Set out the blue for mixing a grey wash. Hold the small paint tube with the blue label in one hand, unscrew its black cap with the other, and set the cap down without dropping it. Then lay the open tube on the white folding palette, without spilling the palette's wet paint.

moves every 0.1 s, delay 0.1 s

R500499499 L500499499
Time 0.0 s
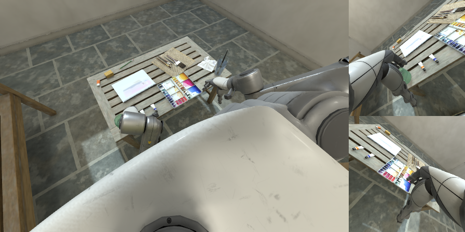C564 R551638348500600500446500584104t509490633i525612635m507613635r489613631e633536304 L449642312500600500554500416104t509510633i525388635m507387635r489387631e453641221

Ri499500500m500498500
Ri497500500m499479498r500489501
Ri494500500m498453484r499455493
Ri493500499m500441458r499436468
Rm501457453r500445443
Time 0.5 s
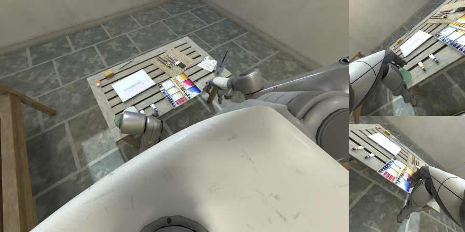C564 R551638348500600500446500584089t509490633i521612635m505578627r488584630e633536304 L450642312500600500554500416104t509510633i525388635m507387635r489387631e453641221

Rm502481466r501474448
Rr501494475
Rm500498493r501499493
Rm500500495r501500497
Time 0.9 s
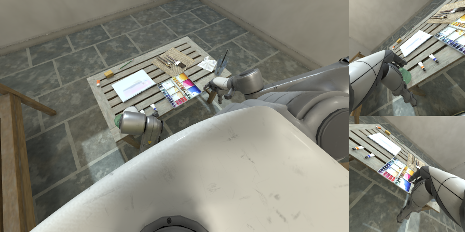C564 R551638348500600500446500584074t509490633i517612634m507547585r489543575e633536304 L449642312500600500554500416104t509510633i525388635m507387635r489387631e453641221

Rm500500496
Rr500501498
Lr499514501
Lr499542493
Li501500500r500565465
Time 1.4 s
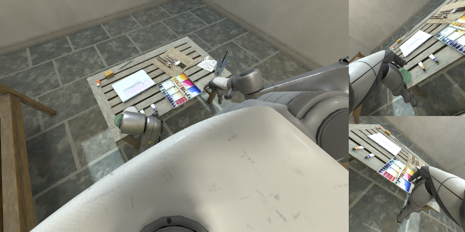C564 R551638348500600500446500584074t509490633i517612634m507547581r489543572e633536304 L449642312500600500554500416104t509510633i525388635m507387635r488389632e453641221

Lr501555446
Lr502528452
hold
Lr501501492
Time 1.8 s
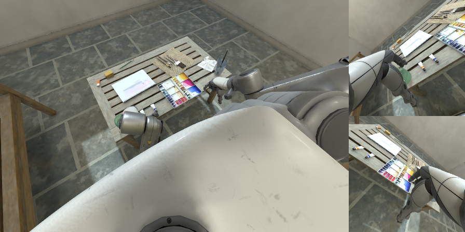C564 R551638348500600500446500584074t509490633i517612634m507547581r489543572e633536304 L449642312500600500554500416104t509510633i526388635m507387635r489457582e453641221

Lr500499495
R499499499t500503501i499497501 Lt500497501i500501501m500501500
R491499500500497500500t501506501i499490502 L498498502502502499500t501494501i500505501m500504500
R480500501500493500500t501509501i499487502 L497496505503505499500t501491501i500508501m500508500e484501501
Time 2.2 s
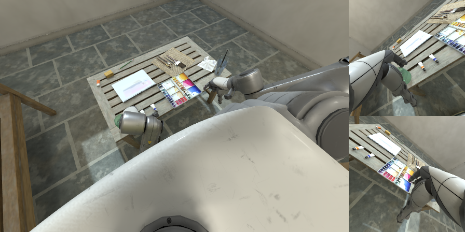C564 R551638348500600500446500584073t509490633i517612634m507547581r489543572e633536304 L449642312500600500554500416104t509510633i526388635m507388635r489457572e453641221

R468500503501489500500t502510500i500487500e489512525 L495493508505508498500t502490500i500509500m500510500e472502503
R461501504500487500500t501509500i500490498e491527522 L494491510506510498500t502491499m500511500e464501504
R456503504500485500500t501509499i500491495e489537523 L494489512507512497500t501491500m500511500e460500504
R452505504500484500500t502509495i500491492 L494488513508513497500t501491500i500503499m500511500e456497504
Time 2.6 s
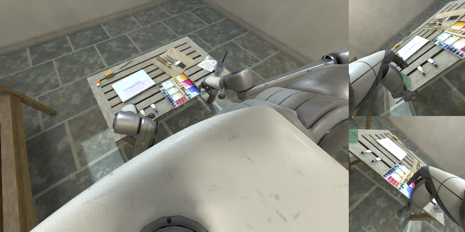C564 R540638349500600500435500576053t511502634i516596635m507547581r489543572e629542313 L448640316502600505546504411083t511498634i525400637m506398635r489457572e443642222

R449507505500483501500t502510492i500490490 L493488514508513496500t502490500i500507499m500511500e454495504
R448508505500482501500t503510490i501490493 L492487515508513496500t502489500i500510500m500511500e452492504
R448509505500481501500t502510492i501490496 L492485515508513496500t502490500i500510500m500511500e455491504
R448511504500482501500t502511496i500496499 L492484515509514496500t502490500i500510500m500511500e464491503
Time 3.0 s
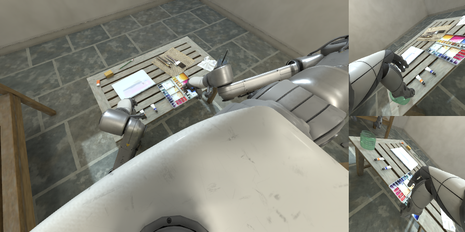C564 R520642352500600500419501558034t513514627i516583625m507547581r489543572e621559325 L446636323509599515529512405061t513486634i526406635m506412635r489457572e425640224

R449513505500482501500t501508498i500497499 L492484515509514496500t501491500i500511500m500511500e471492502
R450515505501482500500t499500503i501495499m500500499r500500499 L492483515509514496500t501491500i500511500m500505500
R451516505501481500500t498493502i500499500e458530527 L492483515509514496500t501493500i500511500m500505500
R453517504500481501500t499496499 L492483516509514496500t500498500i500505500m500504500
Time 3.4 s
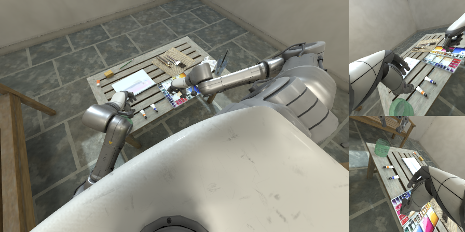C564 R499648354501600500406501535022t515524623i517577623m507547580r489543572e607573338 L443629330517596523511522403037t514475634i526419636m506425635r489457572e411636226

R455518503500481501500t501501497 L492482516509514496500t500498500i500506500
R458519504500482501500m500500501r500500501 L492482515510514496500t500495499i500503499m500503499r500500499
R460520503500482501500t501505499 L492482514510514497500t500501500i500501500m501500500
R464520503500482500500t500505499i501494498m500500499r501500500 L492483514509514497500t499500500i500501500m500501500
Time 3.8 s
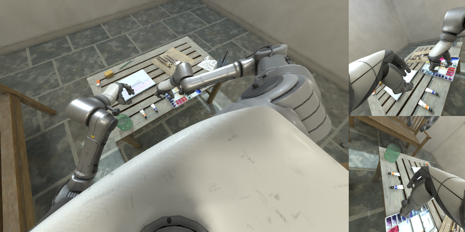C564 R481656356500600500400500508025t515521622i517577624m507547580r489543571e589581348 L441622337527591530493533406027t515471634i526427635m506429635r489457572e401631227

R467520503501481500500t501513498i502486496m500500497r500500497 L492482514509515496500t500493498i499505499m500504499r500500499
R471520503501481501500t500501500i500501500m501500500r500500499 L492483514509515496500t500501500i500501500m500499500r500500501
R475520502500481501500t500499501i499505502m500500501r500500501 L492484513509514496500t500500501m500499500r500500501
R479520501500482500500m500500502r500500502 L493484512509514496500m500497501
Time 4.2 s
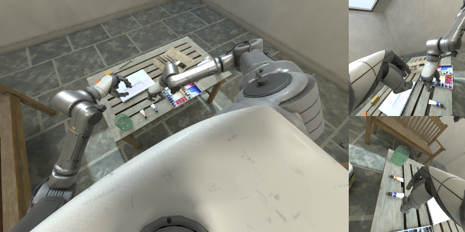C564 R467665358500600500402500481011t516530621i518568621m507547578r489543570e572581357 L439615343538586534475545414020t516467633i525431635m507431634r489457571e389623230

R483518501500482500500 L494485511508513496500
R488517500500483500500 L494486509508512496500
R493513500501486500500 L495488508507511497500
R497510499501489500500 L496491506505509498500
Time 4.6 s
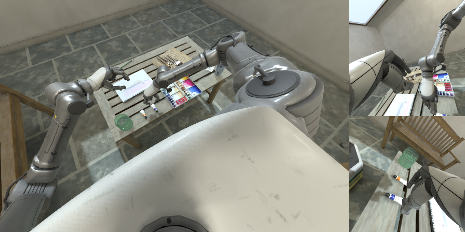C564 R460674359500600500410500457020t516526622i517576624m507547580r489543571e556579362 L437609348549580535463556425026t515470635i526428635m507428635r489457572e379614234

R499506499500492500500 L498494503503506498500
hold
R500500499 L500498500501500500500
hold
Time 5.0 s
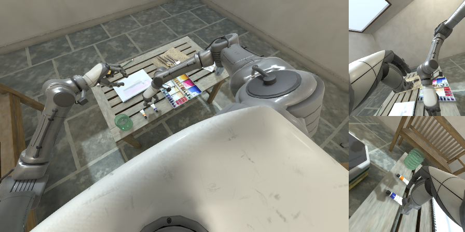C564 R459677359500600500415500447020t516526622i517576624m507547580r489543571e552580362 L436606350554577534458560432026t515470635i526428635m507428635r489457572e375609236

L501499499
hold
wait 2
R501498499 L501499498
hold
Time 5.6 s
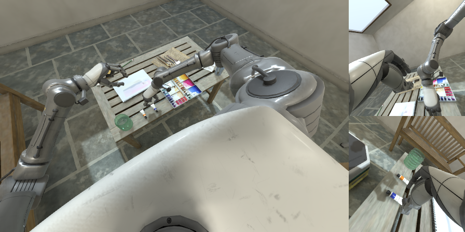C564 R459677359500600500415500447020t516526622i517576624m507547580r489543571e552580362 L436606350554577535458560432026t515470635i526428635m507428635r489457572e375609236

hold
L500499499
hold
R500500498
R503507495
R506516493
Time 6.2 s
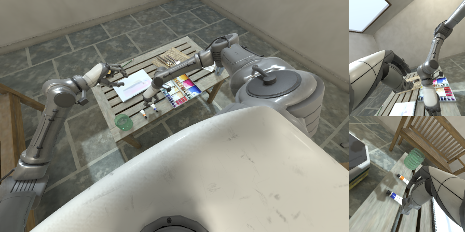C564 R459677359500600500415500447020t516526622i517576624m507547580r489543571e552580362 L436606350554577535458560432026t515470635i526428635m507428635r489457572e375609236

R506522493e497512495
R504523495e494513495
R502520496
R501516498
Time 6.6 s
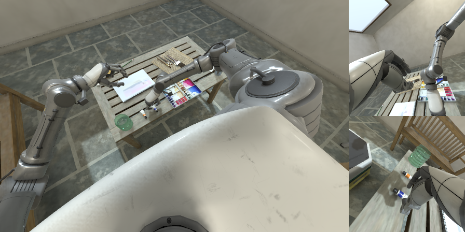C564 R461686356500600500415500447020t516526622i517576624m507547580r489543571e551585361 L436606350554577535458560432026t515470635i526428635m507428635r489457572e375609236

R500510499
R500507500
R500504499
hold
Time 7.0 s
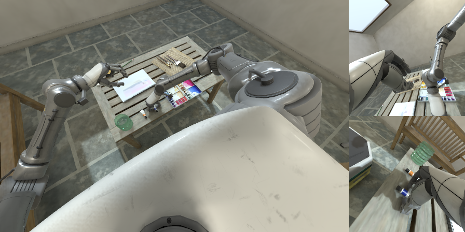C564 R461690356500600500415499447019t516526622i517575623m507547580r489543571e550588359 L436606350554577535458560432026t515470635i526428635m507428635r489457572e375609236

hold
R501500500
R501499500t500502500i500499501
R501498500t501505500i501496500
hold
Rt501505500i501495500
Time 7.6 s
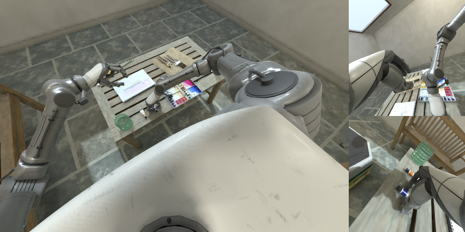C564 R461690356500600500415500447017t516527622i517574624m507547580r489543571e550588359 L436606350554577535458560432026t515470635i526428635m507428635r489457572e375609236

Rt501505500i500496500
Ri500496500
Rt501505500i500495500
Rt501505500
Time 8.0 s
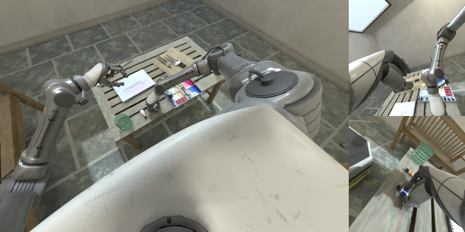C564 R461690356500600500415500447009t517533622i518569623m507547580r489543571e550588359 L436606350554577535458560432026t515470635i526428635m507428635r489457572e375609236

Rt500501500i500499500
Rt500505498i501494497m500500499r500500499
Rt501511496i502488494m500500497r500500497
Rt501516494i503484492m500500496
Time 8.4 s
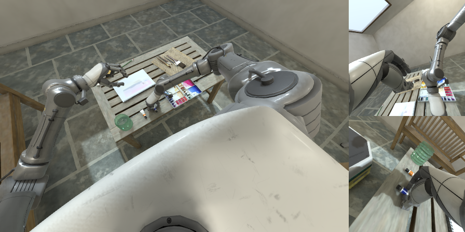C564 R461690356500600500415500447006t517535622i518567624m507547580r489543571e550588359 L436606350554577535458560432026t515470635i526428635m507428635r489457572e375609236

Rt501515494i503486493r500500497
Rt501516494i503485493m500500497r500500497
Rt501516494m500500497r500500497
Rt501516495m500500497r500500497 Le482479501
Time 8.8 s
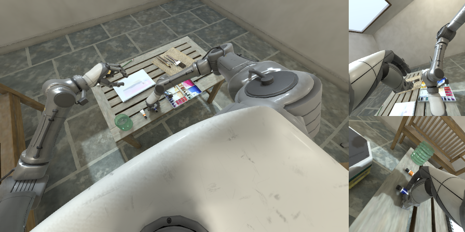C564 R461690356500600500415500447004t517536622i519565623m507547576r489544568e550588359 L436606350554577535458560432026t515470635i526428635m507428635r489457572e375609236

Rt501516495m500500497r500501497 L501499499e465457501
Rt501516494m500500497r500501497 Le460444503
Rt501516494m500500497r500501497 Le466442506
Rt501515494m500500497r500501497 Le472442509
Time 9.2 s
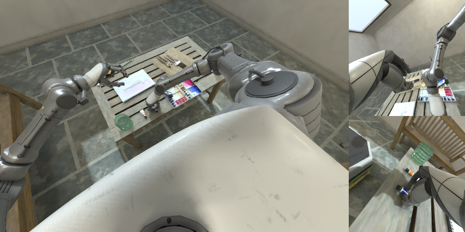C564 R461690356500600500415500447003t517537622i519566623m507547572r489544564e550588359 L437606350554577535458560432026t515470635i526428635m507428635r489457572e364596236

Rt501515494m500501498 Le478444511
Rt501515494m500501498r500501499 L500499499e485451513
Rt501515494m500501499r500501499 Le490459512
Rt501515494m500501499
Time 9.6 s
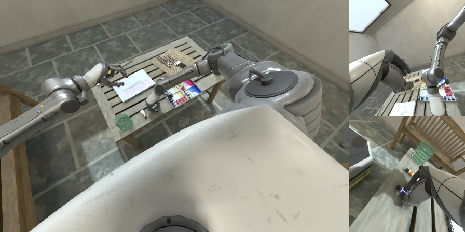C564 R461690356500600500415500447004t517537622i519566623m507548569r489545561e550588359 L436606350554577535458560432026t515470635i526428635m507428635r489457572e355575240

Rt501515494 Le497482508
Rt501515494
Rt501515494
Rt501515494 L501499499
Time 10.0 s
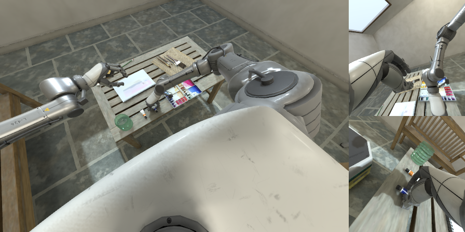C564 R461690356500600500415500447004t517537622i519566623m507549568r489546560e550588359 L436606350553577535458560432026t515470635i526428635m507428635r489457572e354567242

Rt502515494
Rt502515494 Le500497504
Rt502515494 Le502504503
Rt502515494 Le501499503
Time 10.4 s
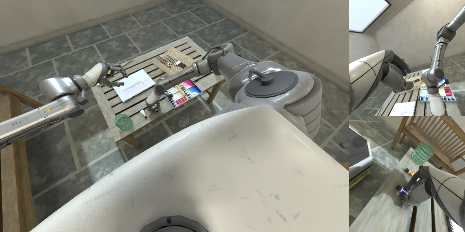C564 R461690356500600500415500447004t517537622i519566623m507549568r489546560e550588359 L436606350554577535458560432026t515470635i526428635m507428635r489457572e354567242

Rt502515494 Le504511502
R500498499500501500500t502515494 L501499498502504501500e505513503
R500493499t502515494 L502503496508514506500
R501488500499503500500t502515494 L502505496516525512500
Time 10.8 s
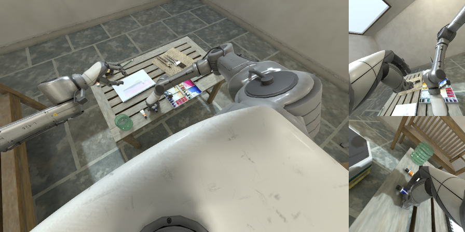C564 R461690356500600500415500448004t517537622i519566623m507549568r489546560e550588359 L436605350554577536455562435026t515470635i526428635m507428635r489457572e354569242

R501484501497506501500t502516494 L501500499523534515500
R501482501494510502500t502516494 L501499500526539517500
R502477503492514502500t502515494 L500498500528541518500
R502474504490516502500t502515494 L500498500528541519500
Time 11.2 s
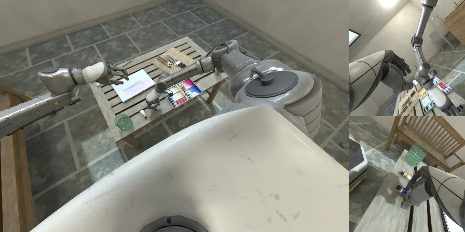C564 R461684357498600494410496457004t517537622i519566623m507549568r489546560e554585360 L436607349554577535422561486026t515470635i526428635m507428635r489457572e358566251

R503472505490517502500t502515494e516487503 L500498500528541519500
R503473505490517502500e515486503 L501498500528541519500
R503473506490517502500 L501497499528541519500
R502474506490517502500 L501497499528540519500
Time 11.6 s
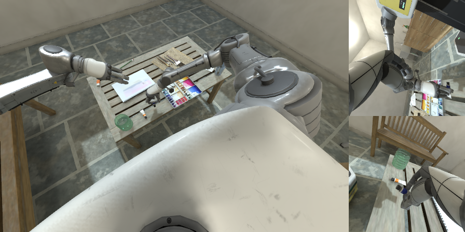C564 R462673358492598481403489481004t517537622i519566623m507549568r489546560e562580361 L436607349554576536421531553026t515470635i526428635m507428635r489457572e365559267

R503474506491517502500 L501497499528541519500
R503475506491517502500 L501497500527541519500
R503476506490517502500 L501497500527541519500
R502476505490517502500 L501498499528541520500
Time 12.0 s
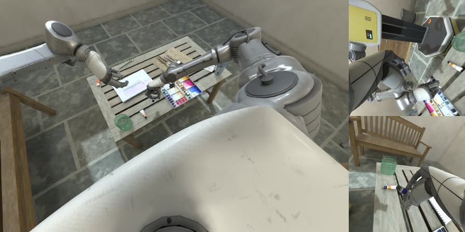C564 R463662361484594471401485507004t517537622i519566623m507549568r489546560e569574361 L436606349554576535461486591026t515470635i526428635m507428635r489457572e373549277

R502477505490517502500 L501498498528541519500e509466508
R502478505491517503500 L501497499528540519500
R502480504490517503500 L500498499528540519500
R501481504490517502500 L500498499527538518500
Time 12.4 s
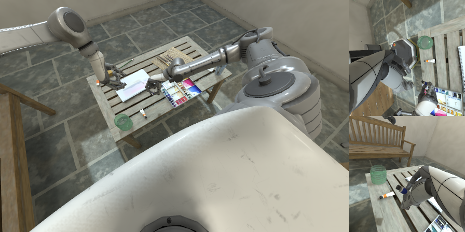C564 R463652364473589464407484532004t517537622i519566623m507549568r489546560e577573358 L436606349554576535523446581026t515470635i526428635m507428635r489457572e376535281

R500483503490517502500 L500498498523534516500
R499484502491517502500 L501500499518526513500
R499485502491518502500 L505505502510514508500
R499487501490518502500 L509512505
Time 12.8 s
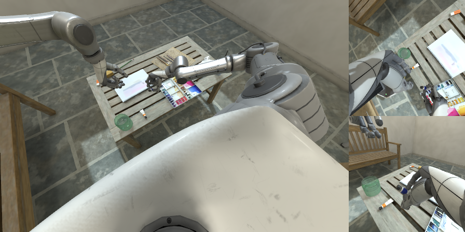C564 R463645365461583460418488555004t517537622i519566623m507549568r489546560e585581351 L436606350554577535563436543026t515470635i526428635m507428635r489457572e376526279

R498489500490517503500 L515519509500500500500
R497491499491517503500 L518525511
R496493497492516502500 L520527512500500500500
R496495496492514502500 L519526512
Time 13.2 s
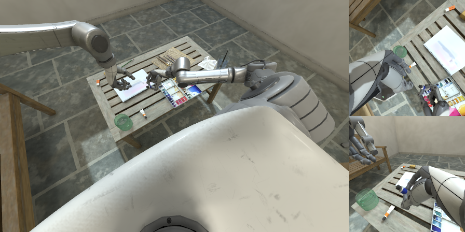C564 R462641366448576460434495575004t517537622i519566623m507549568r489546560e589593342 L443615354554577534564436542026t515470635i526428635m507428635r489457572e381530284

R496496496494511502500 L517522510
R497498497496508501500 L514519508
L512514506
L508510504
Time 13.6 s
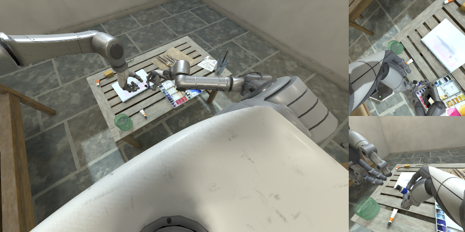C564 R460640365441572462446500584004t517537622i519566623m507549568r489546560e588603334 L449624358554577534565436542026t515470635i526428635m507428635r489457572e388537291

L504504502
hold
hold
hold
hold
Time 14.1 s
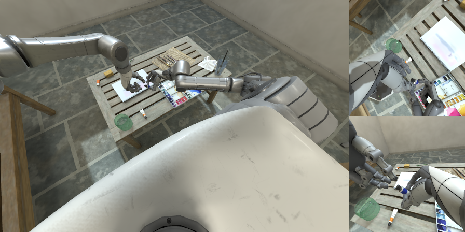C564 R460640365441572462446500584004t517537622i519566623m507549568r489546560e588604334 L451626359554577535565436542026t515470635i526428635m507428635r489457572e390539292

hold
L499499499
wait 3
L503503500
L507508501
L509510502
Rt503516494i502486494 L507509503
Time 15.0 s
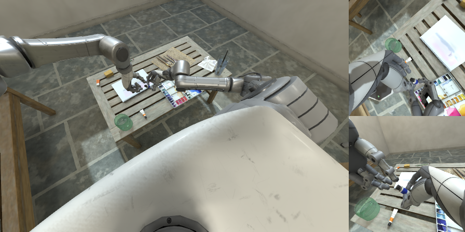C564 R460640365441572462446500584004t517537622i519566623m507549568r489546560e588604334 L452627360554577535565436542026t515470635i526428635m507428635r489457572e392540293

L506507503
L504505502
hold
hold
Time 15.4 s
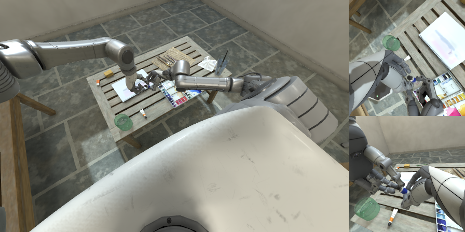C564 R460640365441572462446500584004t517537622i519566623m507549568r489546560e588604334 L455631361554577535565436542026t515470635i526428635m507428635r489457572e394543295

hold
Lt501495500i500503500m500504500
Lt501493500i500505500m500505500
Li500505500m500505500
Lt501494500i500505500m500505500
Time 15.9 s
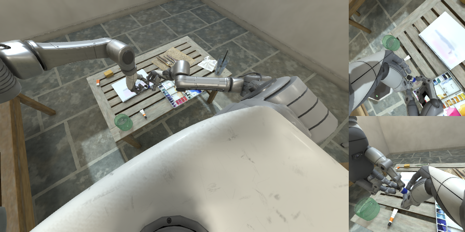C564 R460640365441572462446500584004t517537622i519566623m507549568r489546560e588604334 L455631361554577535565436542019t516466635i526430635m507431636r489457572e394543295

Lt501495500i500505500m500505500
Lt501495500i500505500m500505500
Lt501495500i500505500m500506500
Lt500500499i500501500m500506500
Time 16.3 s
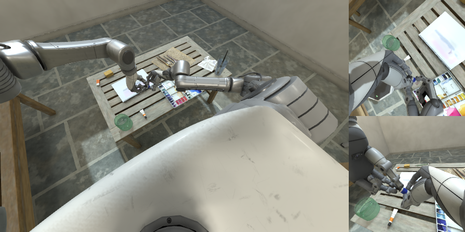C564 R460640365441572462446500584004t517537622i519566623m507549568r489546560e588604334 L455631361554577535565436542008t517461635i526436636m507437636r489457572e394543295

Lt501494498i499503499m500502499
L500500499t502484494i498508497m500505496r500500497
Lt503478492i498510496m500507495
Lt502480493r500500497
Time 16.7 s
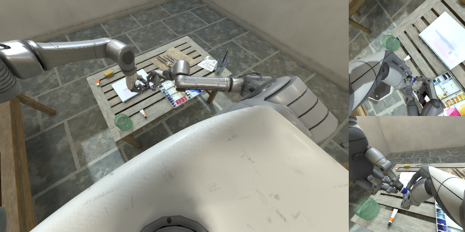C564 R460640365441572462446500584004t517537622i519566623m507549568r489546560e588604334 L455631361554577535565436542005t517460634i526437636m507439636r489457571e394543295

Lt502482493i498510496r500500497
Lt501483493i498511496r500500497
Lt501483493r500500497
Lt501483494m499507497r500500497
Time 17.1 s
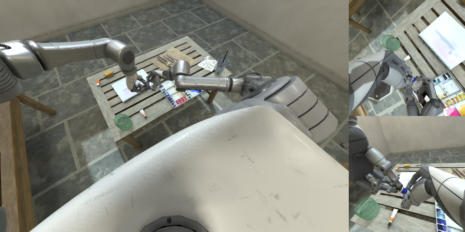C564 R460640365441572462446500584004t518537622i519566623m507549568r489546560e588604334 L455631361554577535565436542003t517458634i526437636m507440635r489457567e395543295

Lt501483494r500499497
L500499499498497499500t501483494r500499497
L500499499495492496500t501483494r500499497
L500499499491486493500t501483494r500499498
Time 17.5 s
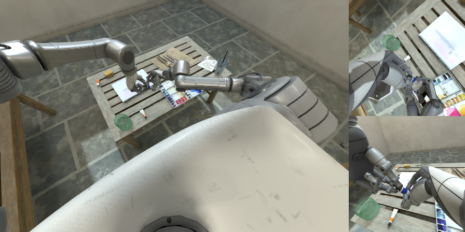C564 R460640365441572462446500584004t518537622i519566623m507549568r489546560e588604334 L455631362554577535564436543003t517458634i527437636m507440635r489456563e395544295

L499499499487480491500t501482493r500499498
L499499499483476489500t501482493r500498499
L500499499482475488500t502481493i497511496
L500499499482475487500t502479492i496513495m500508496
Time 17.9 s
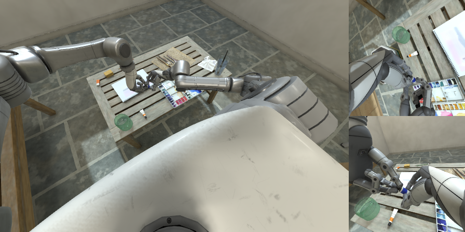C564 R460640365441572462446500584004t518537622i519566624m507549568r489546560e588604334 L455631362553577535542440568002t517457634i527437635m507440635r489454561e395549295

L500500499482474487500t502477490i496514494m499509495
L500500499486479490500t502477490i496515494m499510495
L500499499t502477490
Lt502477490
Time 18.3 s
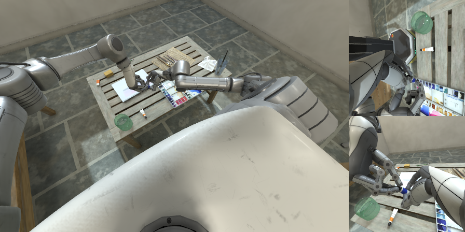C564 R460640365441572462446500584004t518537622i519566624m507549568r489546560e588604334 L455631362554577535505456590001t517456634i526437635m506441634r489453560e396558294

L501499498500500500500t502477490i496516494m500507496
L500499498t502477490
Lt502477490
Rt503513496i502487494 L500499498497494497500t501481492i497513495m501505498
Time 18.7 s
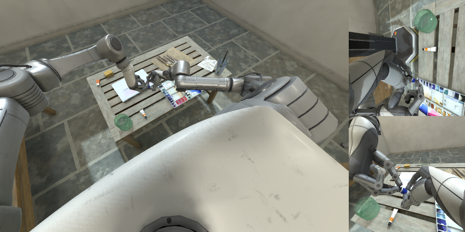C564 R460640365441572462446500584004t517537622i519566624m507549568r489546560e588604334 L455631362554577535502458591000t517456634i526437636m505442634r489453560e396559294

Rt503511496i501489495 L500499498489483492500t500483493i498512495m501504498
Rt503510496i501490495 L500500499480471486500t500485495i498511496m501503499
Rt503510497i501491496 L500500499474463482500t500487495
Rt503510497 L499500498471458480500t500487496m500503499
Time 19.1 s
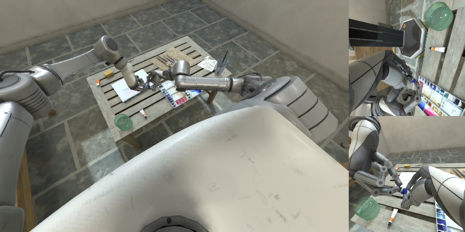C564 R460640365441572462446500584005t517536622i518566624m507549568r489546560e588604334 L455631362554577535478473594001t517457634i527437636m506441634r489453560e396564293

Rt503510497i501492496 L499500497470457479500t500487496i497510497m500502499e486533478
Rt503509497i501492497 L499500497471456479500t500488496
Rt503509497i501493497 L499500498471456479500t500487495i497510496
Rt503509497 L500501497470456479500t500488495
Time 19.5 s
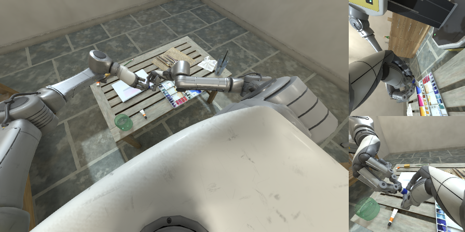C564 R460640365441572462446500584005t517536622i518565623m507549568r489546560e588604334 L455632362554577535427522564002t517458634i526437636m506441635r489453560e390577284

L500500497470456479500t499488495i498509496
Rt503509497 L500500497471456479500t499488496i498509497m500501500
Rt503509497 L500499497471456479500t499488496
Rt503509497 L501499497471456479500t499488496
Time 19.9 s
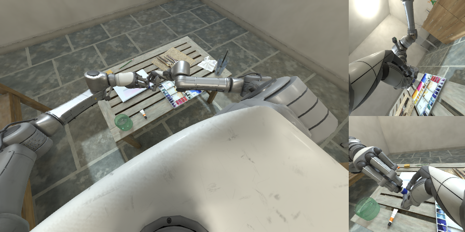C564 R460640365441572462446500584005t517536622i518566623m507549568r489546560e588604334 L454632361554577534419558495003t517458634i526437635m506441634r489453560e380590268

Rt503509497 L501499497471456480500t499488496i498510496
L501499497471456480500t499489496
L502498497471456480500t499489496
L502498498470456480500t499489496
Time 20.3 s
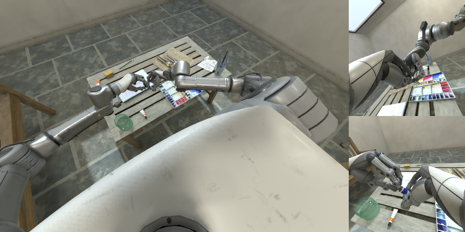C564 R460640365441572462446500584005t517536622i518566624m507549568r489546560e588604334 L454632361554577534461559429002t517458634i527438635m506441635r489453560e373597254

L502498498470456480500t499488496i497509497
L502498498470456481500t499488496
L502498498470456481500t499488496e520507520
L502498498470456481500t499488496
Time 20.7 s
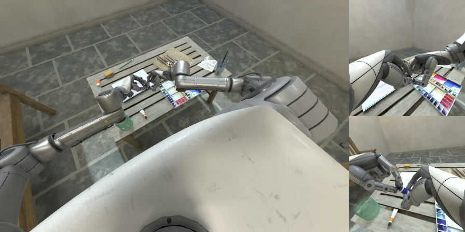C564 R460640365441572462446500584005t517536622i518566624m507549568r489546560e588604334 L455632361555576535528522407003t517458634i526437635m506441635r489453560e375597255

L502498498469456481500t499489496e532508531
L502498499469457481500t499489496
L502497500469457482500t498489496e539505534
L501497499470459483500t498489496
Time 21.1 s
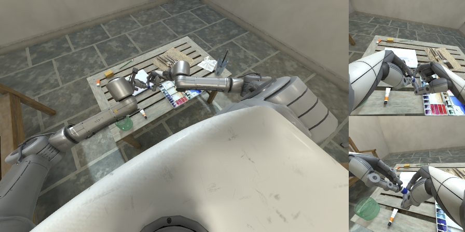C564 R460640365441572462446500584005t517536622i518566624m507549568r489546560e588604334 L455632361556575535576471442003t517458634i526437636m506441635r489453560e386601265

L501497499474464485500t498489496
L501498499481475490500t498489496
L501498499490488496500t498489496
Lt498489497
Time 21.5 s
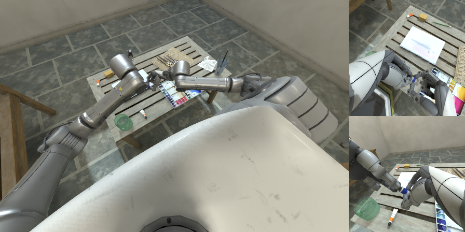C564 R460640365441572462446500584005t517536622i518566624m507549568r489546560e588604334 L455632361554576535582442498003t517458634i526437636m506441635r489453560e400604274

Lt498489497
Lt498489497
Lt499495498i499505498m500501499
Lt500500499i500501500m500501500
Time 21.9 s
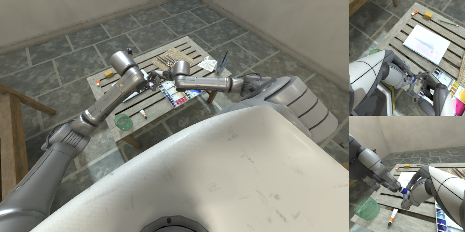C564 R460640365441572462446500584005t517536622i518566624m507549568r489546560e588604334 L455632361554577535582442502003t517458634i526437636m506441635r489453560e402603275

Lt500501500i500499500m500499500
hold
Lt500501500i499499500m500498500
Lm500498500
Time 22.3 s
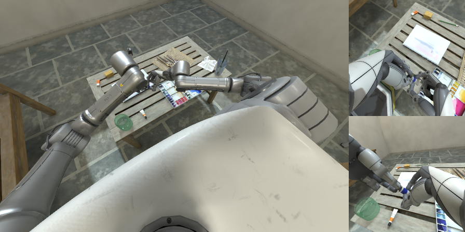C564 R460640365441572462446500584005t517536622i518566624m507549568r489546560e588604334 L455632361554577534582442502006t517459635i526435636m506440635r489453560e402603275

Lt499505499i499496499m500493500
Lt499509500i499492499m500488500r500502505
Lt498510500i499490499m501486500r500503507
Li500494500m501494500r500503507
Li501500500r500501506
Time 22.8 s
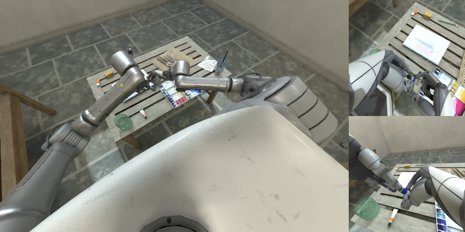C564 R460640365441572462446500584005t517536622i518566624m507549568r489546560e588604334 L455632361554577534582442502023t516467634i525427635m506429635r489455565e402603275

Li501503500
L499499499m500501500r500500503
L498499499
L498499500505506502500e491497497
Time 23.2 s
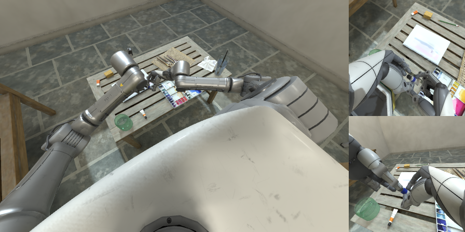C564 R460640365441572462446500584005t517536622i518566624m507549568r489546560e588604334 L455632361554577534582442502027t515470634i526428635m507427635r489457570e402603275

L499500499513517508500
L499500499521529513500
L499499498526537517500e464494477
L499499498529541519500
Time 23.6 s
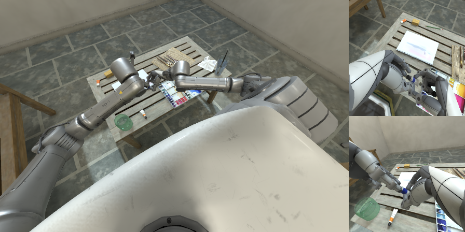C564 R460640365441572462446500584005t517536622i518566624m507549568r489546560e588604334 L455632361554577535584452475027t515470634i526428635m507428635r489457571e395602271

L499499498530543520500e463491471
L500500498530544519500
L499499498531544519500e470491472
L499500498531543519500
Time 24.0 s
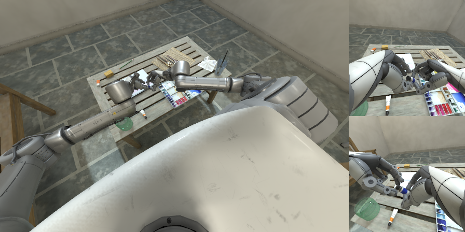C564 R460640365441572462446500584005t517536622i518566624m507549568r489546560e588604334 L455632362553577534559496419027t515470634i526428635m507428635r489457571e380599261

L499499498531543519500
L499500498530544519500
L499500498530544519500
L498500499530544519500
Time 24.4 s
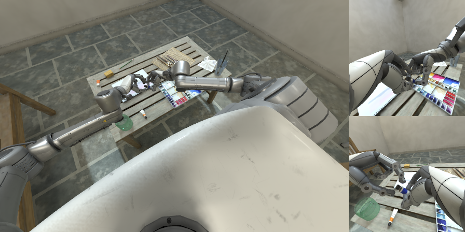C564 R460640365441572462446500584005t517536622i518566624m507549568r489546560e588604334 L455632361553577535498543410027t515470634i526428635m507428635r489457571e373596253

L498500499530543518500
Rt502508498 L498500500530543519500
L499499500529543519500
L499498500529544520500
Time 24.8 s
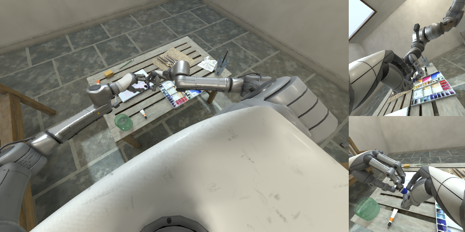C564 R460640365441572462446500584005t517536622i518566624m507549568r489546560e588604334 L455632361553577536438564454027t515470634i526428635m507428635r489457571e375596258

L500498500529544520500
L500498500529544520500
L500497501529543520500
L500497500529543520500
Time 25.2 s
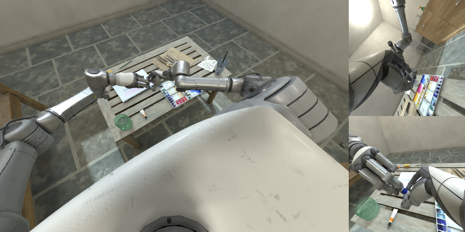C564 R460640365441572462446500584005t517537622i518566624m507549568r489546560e588604334 L454632361554576535416547526027t515470634i526428635m507428635r489457571e383586274

L500497500530544521500
L501497500530544521500
L501498500529543521500
L501498499529543521500
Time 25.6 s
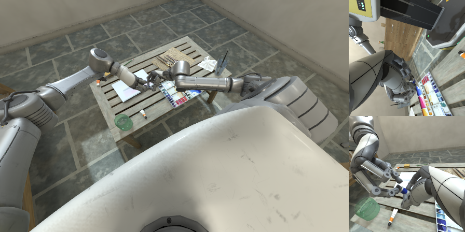C564 R460640365441572462446500584005t517537622i518566624m507549568r489546560e588604334 L454632361554576536444501583026t515470634i526428635m507428635r489457571e392573288

L500498499529543521500
L501498499528540519500
L501498499524535517500
L500498499517524512500
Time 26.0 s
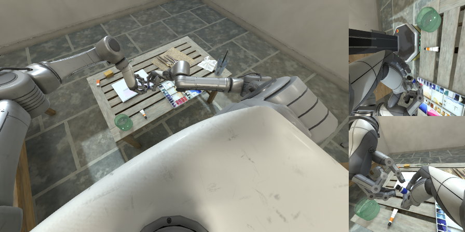C564 R460640365441572462446500584005t517537622i518566624m507549568r489546560e588604334 L455632362555576535504456590026t515470634i526428635m507428635r489457571e395559294

L499498499508512506500
L499498499502503502500
hold
Lt500497500i500502500m500502500
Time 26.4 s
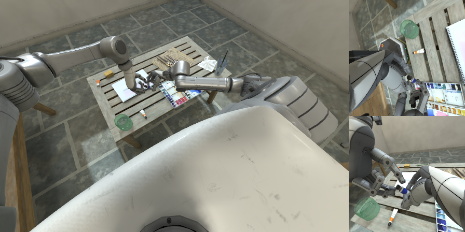C564 R460640365441572462446500584005t517537622i518566624m507549568r489546560e588604334 L454632362554577535529444578026t515470634i526428635m507428635r489457571e395553294

Lt501496500i500504500m500504500
Lt501496500
Lt501496500i500504500m500504500
Lt501496500i500504500m500504500
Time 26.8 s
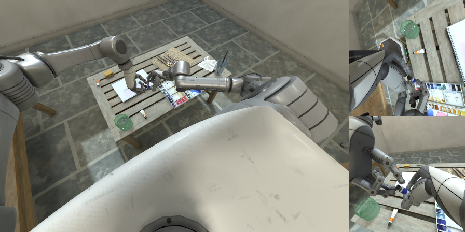C564 R460640365441572462446500584005t517537622i518566624m507549568r489546560e588604334 L454632362554577535529444578019t516467634i526432635m507431635r489457571e395553294

Li500504500m500504500
Lt501496500i500504500m500504500
Li500504500m500504500
Lt501497500i500504500m500504500
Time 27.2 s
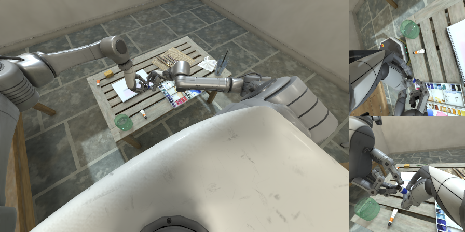C564 R460640365441572462446500584005t517537622i518566624m507549568r489546560e588604334 L455632362554577535529445578010t516462634i526436635m507436635r489457571e395553294

Lt501496500i499505500m500504500
Lt500501500i499499500m500504500
Lt500497499i499501499m500500499
Lt501492497i499504498m500502498r500500498
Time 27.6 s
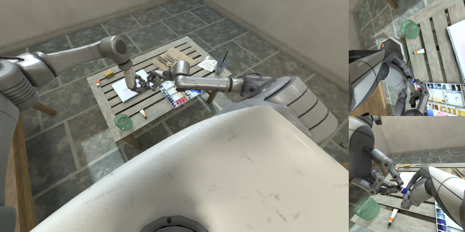C564 R460640365441572462446500584005t517537622i518566624m507549568r489546560e588604334 L454632362554577535529445578008t516462635i526438636m507440635r489457571e395553294

Lt501490497r500500497
L500499499496494497500t501491498i499505499r500500497
L500499499489484492500t500492498m499503499r500500497
L500500499482473487500t500493498r500500497
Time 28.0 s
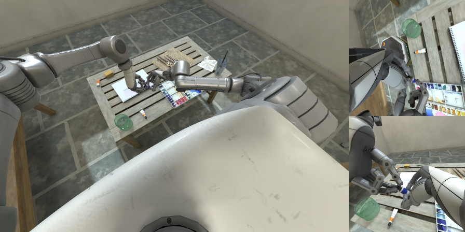C564 R460640365441572462446500584005t517537622i518566624m507549568r489546560e588604334 L455632362554577535523447582006t517460634i526438636m507439634r489457568e395554294

L499500498476466484500t500491497i499506498m500504499r500500497
L499500498474462482500t500490496m500504498r500500497
L500500498473461481500t500489496i499507497m500504498r500499497
L500499498473460481500t500488496m500505498r500499497
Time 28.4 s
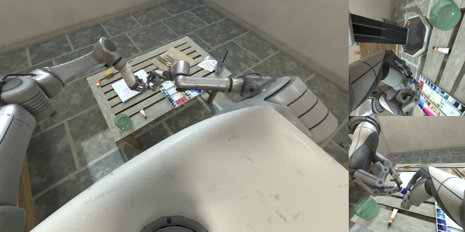C564 R460640365441572462446500584005t517536622i518566624m507549568r489546560e588604334 L454632362554577535470478593005t517460634i526438636m507440634r489457565e395564292

L500499498473460481500t500488497r500499497
L499500498473460481500t500488496r500499498
L499500498473460481500t500488496i498506498
L500500498473461481500t500488496r500498499
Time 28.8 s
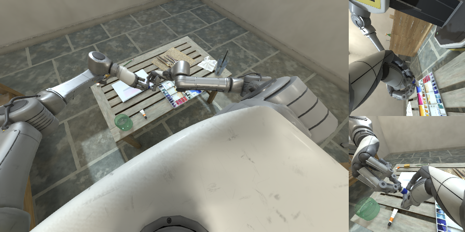C564 R460640365441572462446500584005t517536622i518566624m507549568r489546560e588604334 L454632362553577535425524562004t517460634i526439635m507440635r489455561e390577284

L500499498473461481500t500488496
L500499498473460481500t500488496
L500499498473459481500t500488496i499507498
L500500497475462482500t500488496
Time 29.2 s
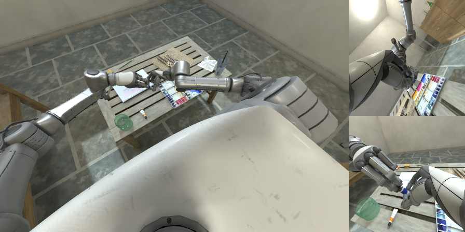C564 R460640365441572462446500584005t517536622i518566624m507549568r489546560e588604334 L454632362553578534418557499004t517460634i526438635m507440635r489453560e381589270

L500499497479467484500t500488496
L500499498485476488500t500488496
L500499498493488494500t500488496
Lt500488496
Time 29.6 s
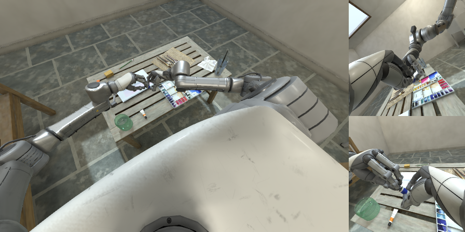C564 R460640365441572462446500584005t517536622i518566624m507549568r489546560e588604334 L454632361554577534440564452004t517460634i526439635m507440635r489453560e376596258

L501499499t499490497i498506498m499504499
Lt499492498i499505499m499503499
Lt499492498
Lt499492497i499505498
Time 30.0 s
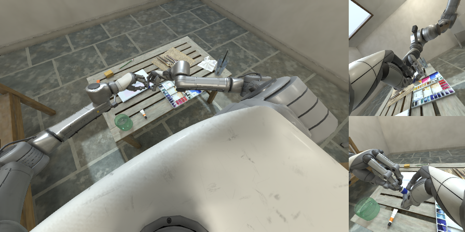C564 R460640365441572462446500584005t517536622i518566624m507549568r489546560e588604334 L454632361554577535440564452004t517460634i526439636m506440635r489453560e376597257

Lt499492497
L501500499t499491497
Lt499491497
Lt499491497
Lt499491497
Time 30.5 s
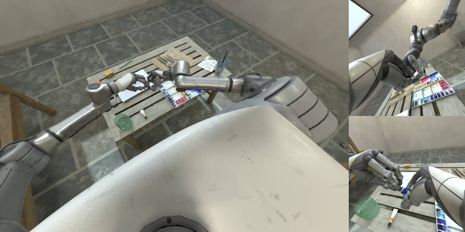C564 R460640365441572462446500584005t517536622i518566624m507549568r489546560e588604334 L454632361554577535440564452004t517460634i526439635m506440635r489453560e376597257

Rt501507497 L500499499499498499500t499491497
Rt500506498 L500499499492488494500t499492498
Rt500506498i501493497 L501499498484477489500t498493498i499504499m501502499
Rt500506498i501494497 L501499498477468485500t498492498
Rt500506498 L501498498474462483500t498492497
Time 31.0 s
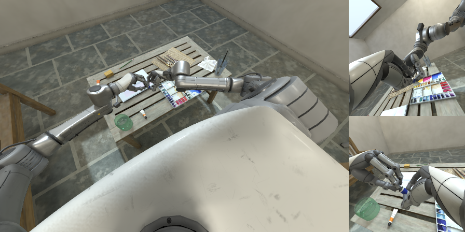C564 R460640365441572462446500584005t517536622i518566624m507549568r489546560e588604334 L455632361554577535454562436005t517460634i526439635m506440635r489453560e374598254

Rt500505498 L501499499472459481500t498492497
Ri501495498 L501499499471458481500t498492497e504498508
L501499499471458481500t498493498e511502514
L501499498471458482500t498493498
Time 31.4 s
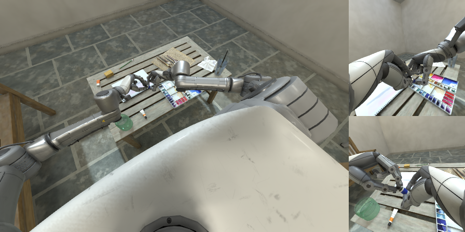C564 R460640365441572462446500584006t517536622i518566623m507549568r489546560e588604334 L455632362555576535512534407005t517460634i526439636m507440635r489453560e373595254

Rt500505499 L501499498471458482500t498493498e523506525
Rt500505499 L501499499471459482500t498492498
L501499499471459482500t498492498e532506530
Rr500500501 L501499499471459482500t498492498
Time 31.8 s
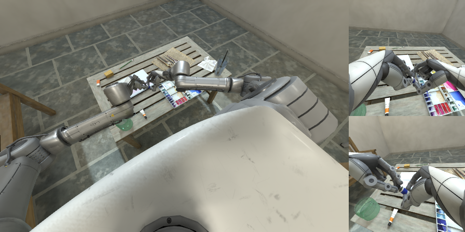C564 R460641365441572462446500584006t517536622i518566623m507549568r489546560e588604334 L455632361555576535566487426005t517461634i526439636m507440635r489453560e381598262

L501498499473463484500t498493497
L501499499478470487500t498493497e529502522
L500498498487482493500t498493497
L498496498t498493498
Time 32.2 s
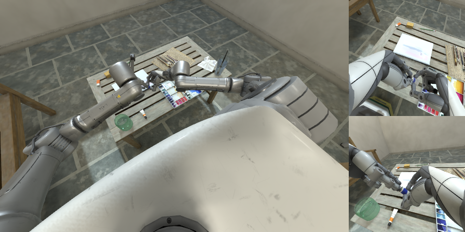C564 R460641365441572462446500584006t517536622i518566623m507549568r489546561e588604334 L455632361555576535584450478005t517461634i526439636m507440635r489453560e394601272

L497495498499498500500t498493498
L497495498t498493498
L498496498t498493498m499502499
Lt498493498
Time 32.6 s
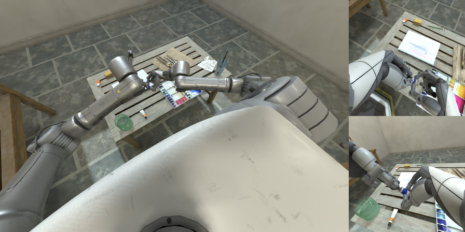C564 R460641365441572462446500584006t517536622i519566623m507549568r489546561e588604334 L454631361554577535584448486005t517461634i526439636m507440635r489453560e395601273

Lt498493498
Lt498493498
Lt498493498
Lt498493498
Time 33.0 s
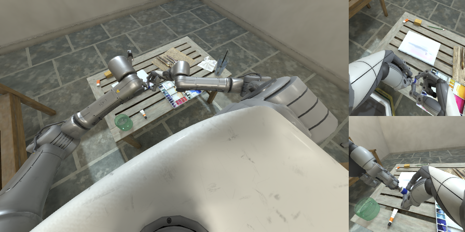C564 R460641365441572462446500584006t517536622i519566623m507549568r489546561e588604334 L454630361554577535584448486005t517460634i526439636m506440635r489453560e395600273

Lt498493498
R499499498 Lt497493498
Lt497493498
Lt497493498
Lt497493498
Lt497493498
L498497498500501500500t497493498
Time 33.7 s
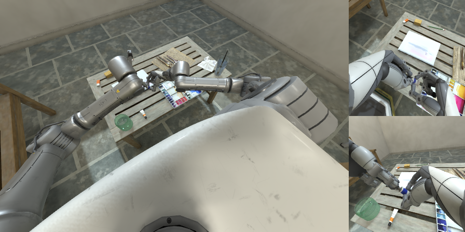C564 R460641365441572462446500584006t517536622i519566623m507549568r489546561e587604334 L454630361554577535584448486005t517460634i526439636m506440635r489453560e395600273

L496493495500502501500t497493498
L494490494502504503500t497493498
L495490494504508507500t497493498
R500499500501500499500 L496492495505512509500t497493498
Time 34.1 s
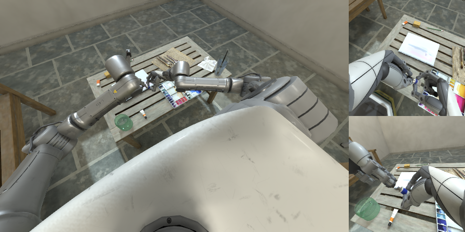C564 R460641365441572462446500584006t517535622i519566623m507549568r489546561e587604334 L452628359553578534585451482005t517460634i526439636m506440635r489453560e393600272

R501500500502500497500 L499495495505514511500t497493498
R502501501502500496500 L501499495505515511500t497493498
R503502501502500496500 L504503495505516511500t497493498e490490500
R504502503503500496500 L506506496505516511500t497493498
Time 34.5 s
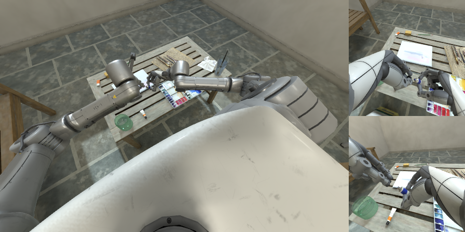C564 R461641366444575464446500584006t517536622i519566623m507549568r489546561e587604334 L452627357547583530586466461005t517460634i526439636m506440635r489453560e389596272

R504503503503500496500 L508509497505516511500t497493498
R505504504503500496500 L510511498505517510500t497493498
R507505505503500495500 L511514499504517510500t497493498
R508506507504500495500 L511516499504517510500t497493498
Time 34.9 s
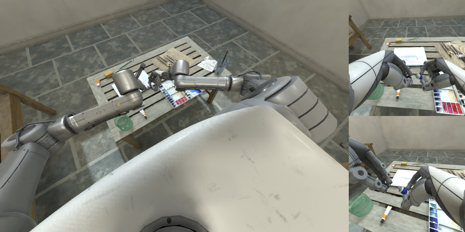C564 R463643368449579467446500584006t517535622i519566623m507549568r489546561e587603335 L455631357540588526578482440005t517460634i526439636m506440635r489453560e386593272

R508507508504500495500 L513518499504517510500t497493498e501496504
R509508508504500495500 L513519499503517509500t497493498m501501500
R511508510504500495500 L513520500503517509500t497493498
R512509511504500494500 L513521501502517509500t497493497
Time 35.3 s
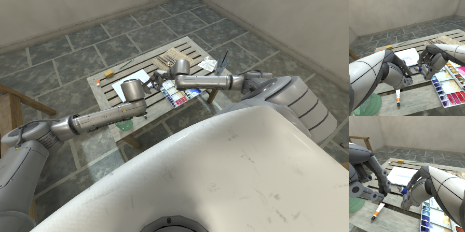C564 R467647371455584471446500584006t517535622i519566623m507549568r489546561e588602336 L460639356533592521562495422005t517460634i526439636m507439635r489453560e387592273

R513509512504500494500 L514522501502518509500t497493497m500502499
R513510512504500494500 L513522501502518508500t497493497e505497506
R514512512504500494500 L513523500502518508500t497494498e505496507
R514513513504500494500 L512523500501518508500t497494498
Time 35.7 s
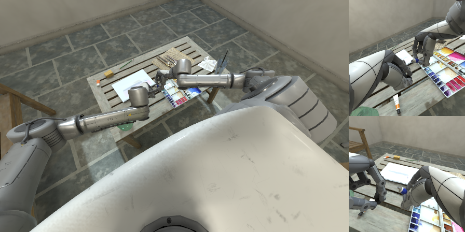C564 R472652377462589475446500584006t517535622i519566623m507549568r489546561e589599337 L465649357525595516541505409005t517460634i526439636m507439635r489453560e389592275

R515514514504500494500 L512523500501518508500t497493498
R516513515505500494500 L511523501500518507500t497493498
R516514515505500493500 L511523501500519507500t497493498
R515515514505500493500 L509523500500519507500t497493498e508494510
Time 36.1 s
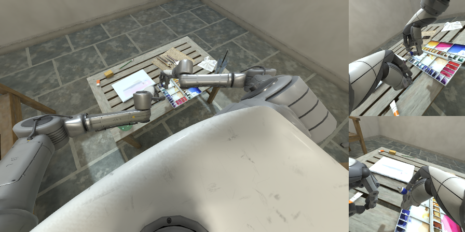C564 R479658383470593481446500584006t517535622i519566623m507549568r489546561e590598338 L470659357518598511515508401005t517460634i526439636m507439635r489453560e392591278

R515516514504500493500 L508522500499518507500t497493498
R515516514504500493500 L508521500499518506500t497493498
R514515514505500493500 L507521501499519506500t497493498
R513516512505500493500 L506521500498519506500t497493498
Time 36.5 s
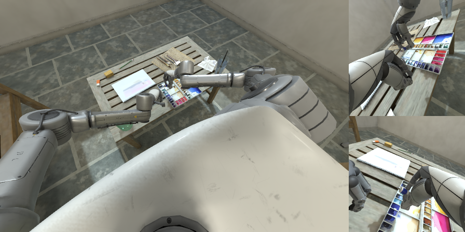C564 R486665389479597486445501584006t517535622i519566623m507549568r489546561e589598338 L473669357510599506487508401005t517460634i526439636m507439635r489453560e396588282

R512517511505500493500 L505520500498519506500t497493498
R511516510505500494500e494504501 L504519500497518506500t497493498
R509514508505500494500 L503518500497516505500t497493498
R507514507505500493500 L502517500498511503500t497493498
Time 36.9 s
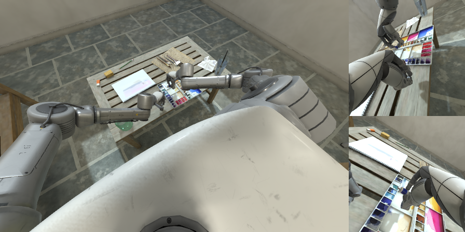C564 R491672394488599492445500584006t517535622i519566623m507549568r489546561e588599338 L475678358502600501461502408005t517460634i526439636m507439635r489453560e401585287

R505517505505500492500 L502520499499506501500t497493498e513507503
R503516503505500493500 L501518498t497493498e511512499
R502512501504500495500 L501514499t497493498e508511497
R501506499503500497500 L500507499t497493498
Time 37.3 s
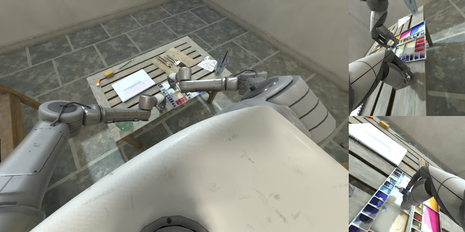C564 R494679397498600498445500584006t517535622i519566623m507549568r489546561e585603337 L475686357500600499454500411005t517460634i526439636m507439635r489453560e406587288

L499503499t497493498
Lt497493498
L500499499t497493498
Lt497493497
Lt498497499i499502499m500501500
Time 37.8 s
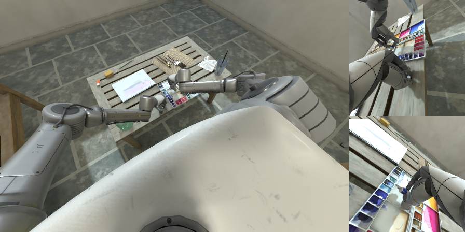C564 R494681397500600500445500584006t517535622i519566623m507549568r489546561e584604337 L475687358500600500454500411005t517460634i526439636m507439635r489453560e407589288

Lt500501500i500501500m500501500
Li500499500m500499500
Li500499500
Lt500501500i500498500m500498500
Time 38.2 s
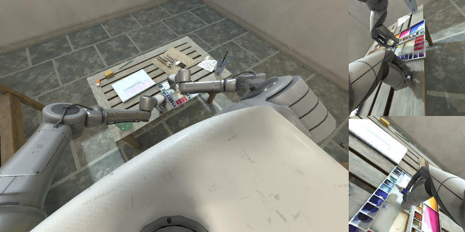C564 R494680397500600500445500584006t517535622i519566623m507549568r489546561e584604337 L475687358500600500454500411007t516462635i526438636m507439635r489453560e407588288

Lm500498500
Lt499505500i500494500m500494500
Lt499507500i500491500m500491500r500502505
Lt499507500m500492500r500503507
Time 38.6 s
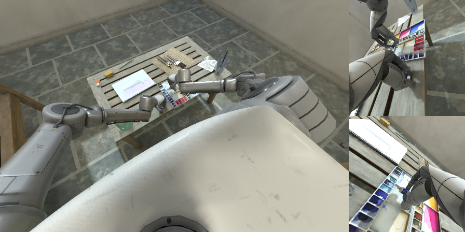C564 R494680397500600500445500584006t517535622i519566623m507549568r489546561e584604337 L475687358500600500454500411011t516464635i526436636m507436635r489453560e407588288

Li499496500r500503507
Lr500501506
Rt501506498i501496499m500500501 Lr500500504
R500502500 L500496499
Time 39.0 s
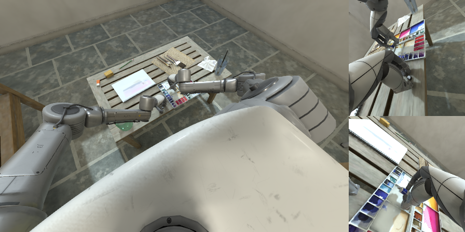C564 R494680397500600500445500584006t517535622i519566623m507549568r489546561e584604337 L475687358500600500454500411026t515470634i526428636m507428635r489457568e407588288

R500508500 L500491499
R500512499 L499483499r500500501
R500514499 L499473499
R500512499 L500463499
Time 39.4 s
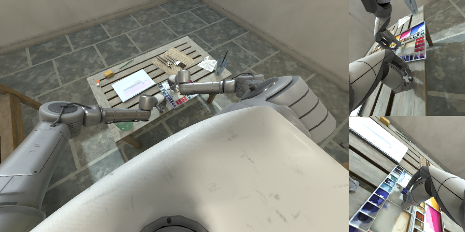C564 R494684397500600500445500584005t517536622i519567624m507549569r489546561e582606336 L475684357500600500454500411026t515470634i525428636m507428635r489456571e405586289

R500510499 L500455500e489461512
R500506499 L500453500e490457512
R501504500 L500455499e492459510
R500502499 L500462499e494466507
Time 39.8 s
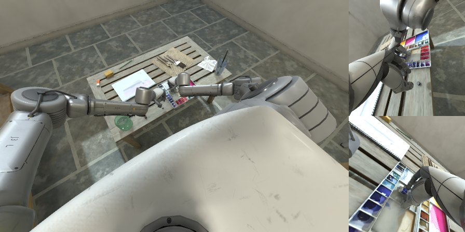C564 R494688397500600500445500584005t517536622i519567624m507549569r489546561e581608335 L475667358500600500454500411026t515470634i525428636m507428635r489456571e400572292

L500471499e498474506
L500482499
L500491499
hold
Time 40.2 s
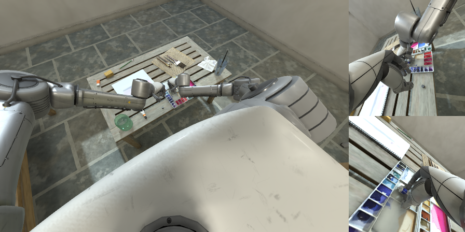C564 R494689397500600500445500584005t517536622i519567624m507549569r489546561e580609334 L475656358500600500454500411026t515470634i525428636m507428635r489456571e398561294

hold
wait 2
Rt500504499i500496498
Rt500501500i500499500
Rt500499500i500501500
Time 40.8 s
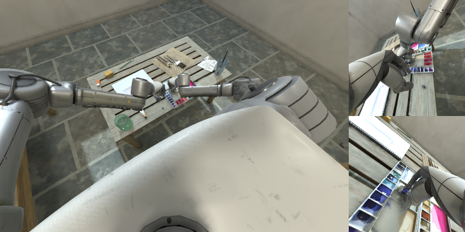C564 R494689397500600500445500584005t517536622i519567624m507549569r489546561e580609334 L475655358500600500454500411026t515470634i525428636m507428635r489456571e398561294

hold
Rt500499500i500501500
Rt500499500i500501500
Rt500497500i500503500
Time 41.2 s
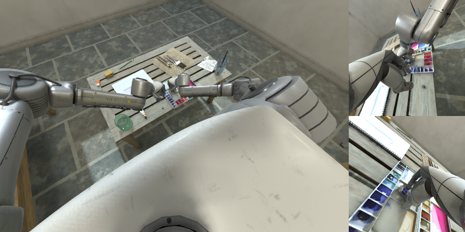C564 R494689397500600500445500584008t517535622i519568624m507549569r489546561e581609334 L476655358500600500454500411026t515470634i525428636m507428635r489456571e398561294

Rt499493500i499506500m500499503r500499503
Rt499494500i499504500m500499507r500499506
Ri499504500m500498508r500499506
Rm500500506r500499506
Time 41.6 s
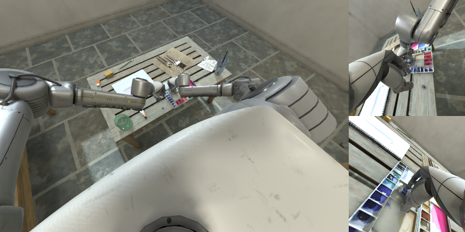C564 R494689397500600500445500584014t516529622i518572624m507547573r489545565e581609334 L476655358500600500454500411026t515470634i525428636m507428635r489456571e398561295

Rt500498500m500500505r500498505
Ri499503500
R500496500
R500491499
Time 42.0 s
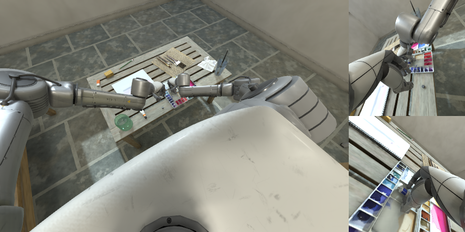C564 R494689397500600500445500584016t516528622i518573623m507547579r489543571e581609334 L476655358500600500454500411026t515470634i525428636m507428635r489456571e398561295

R500482499i500501500
R501474498t500501500i500499500
R502463497i500498500
R503456495e515475513
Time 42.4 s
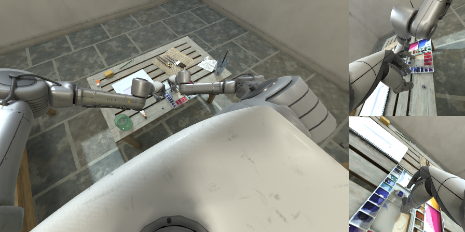C564 R494682397500600500445500584017t516528622i517575624m507547580r489543571e583606335 L476655358500600500454500411026t515470634i525428636m507428635r489456571e398561294

R504453493
R505454492
R506457491
R506462490
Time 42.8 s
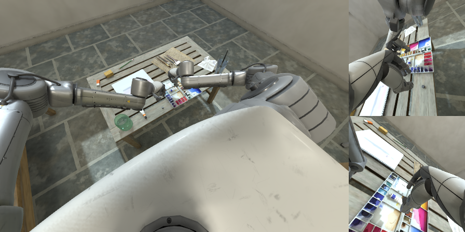C564 R496663394500600501445499584016t516528622i517573624m507547580r489543571e590595339 L476655358500600500454500411026t515470634i525428636m507428635r489456571e398560294

R505470491
R504479493
R502489495
hold
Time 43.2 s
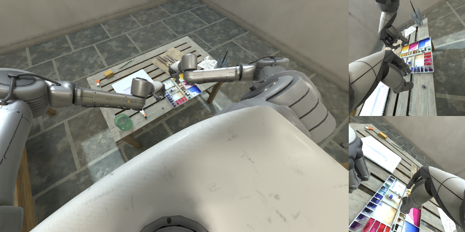C564 R498652391500600501445499584016t516528622i517573624m507547580r489543571e595588340 L475655358500600500454500411026t515470634i525428636m507428635r489456571e398560294

R500498499
hold
hold
hold
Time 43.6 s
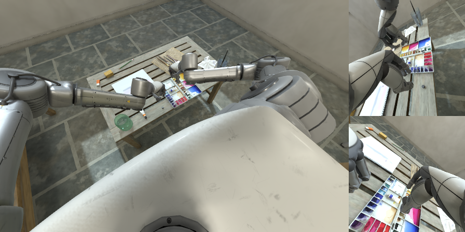C564 R498652391500600500445500584016t516528622i517573624m507547580r489543571e596587340 L475655358500600500454500411026t515470634i525428636m507428635r489456571e398560294

hold
hold
hold
hold
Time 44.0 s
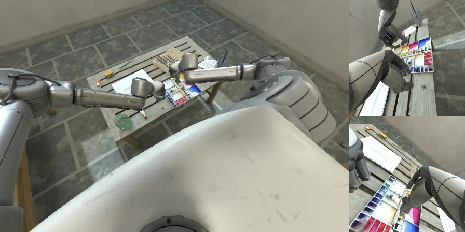C564 R498652391500600500445500584016t516528622i517573624m507547580r489543571e596587340 L475655358500600500454500411026t515470634i525428636m507428635r489456571e398560294

hold
hold
hold
hold
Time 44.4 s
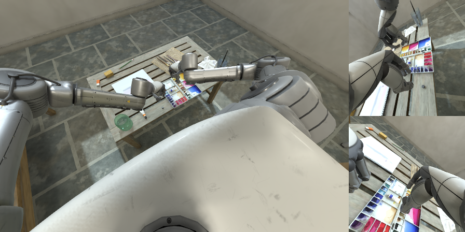C564 R498652391500600500445500584016t516528622i517573624m507547580r489543571e596587340 L475655358500600500454500411026t515470634i525428636m507428635r489456571e398560294

done
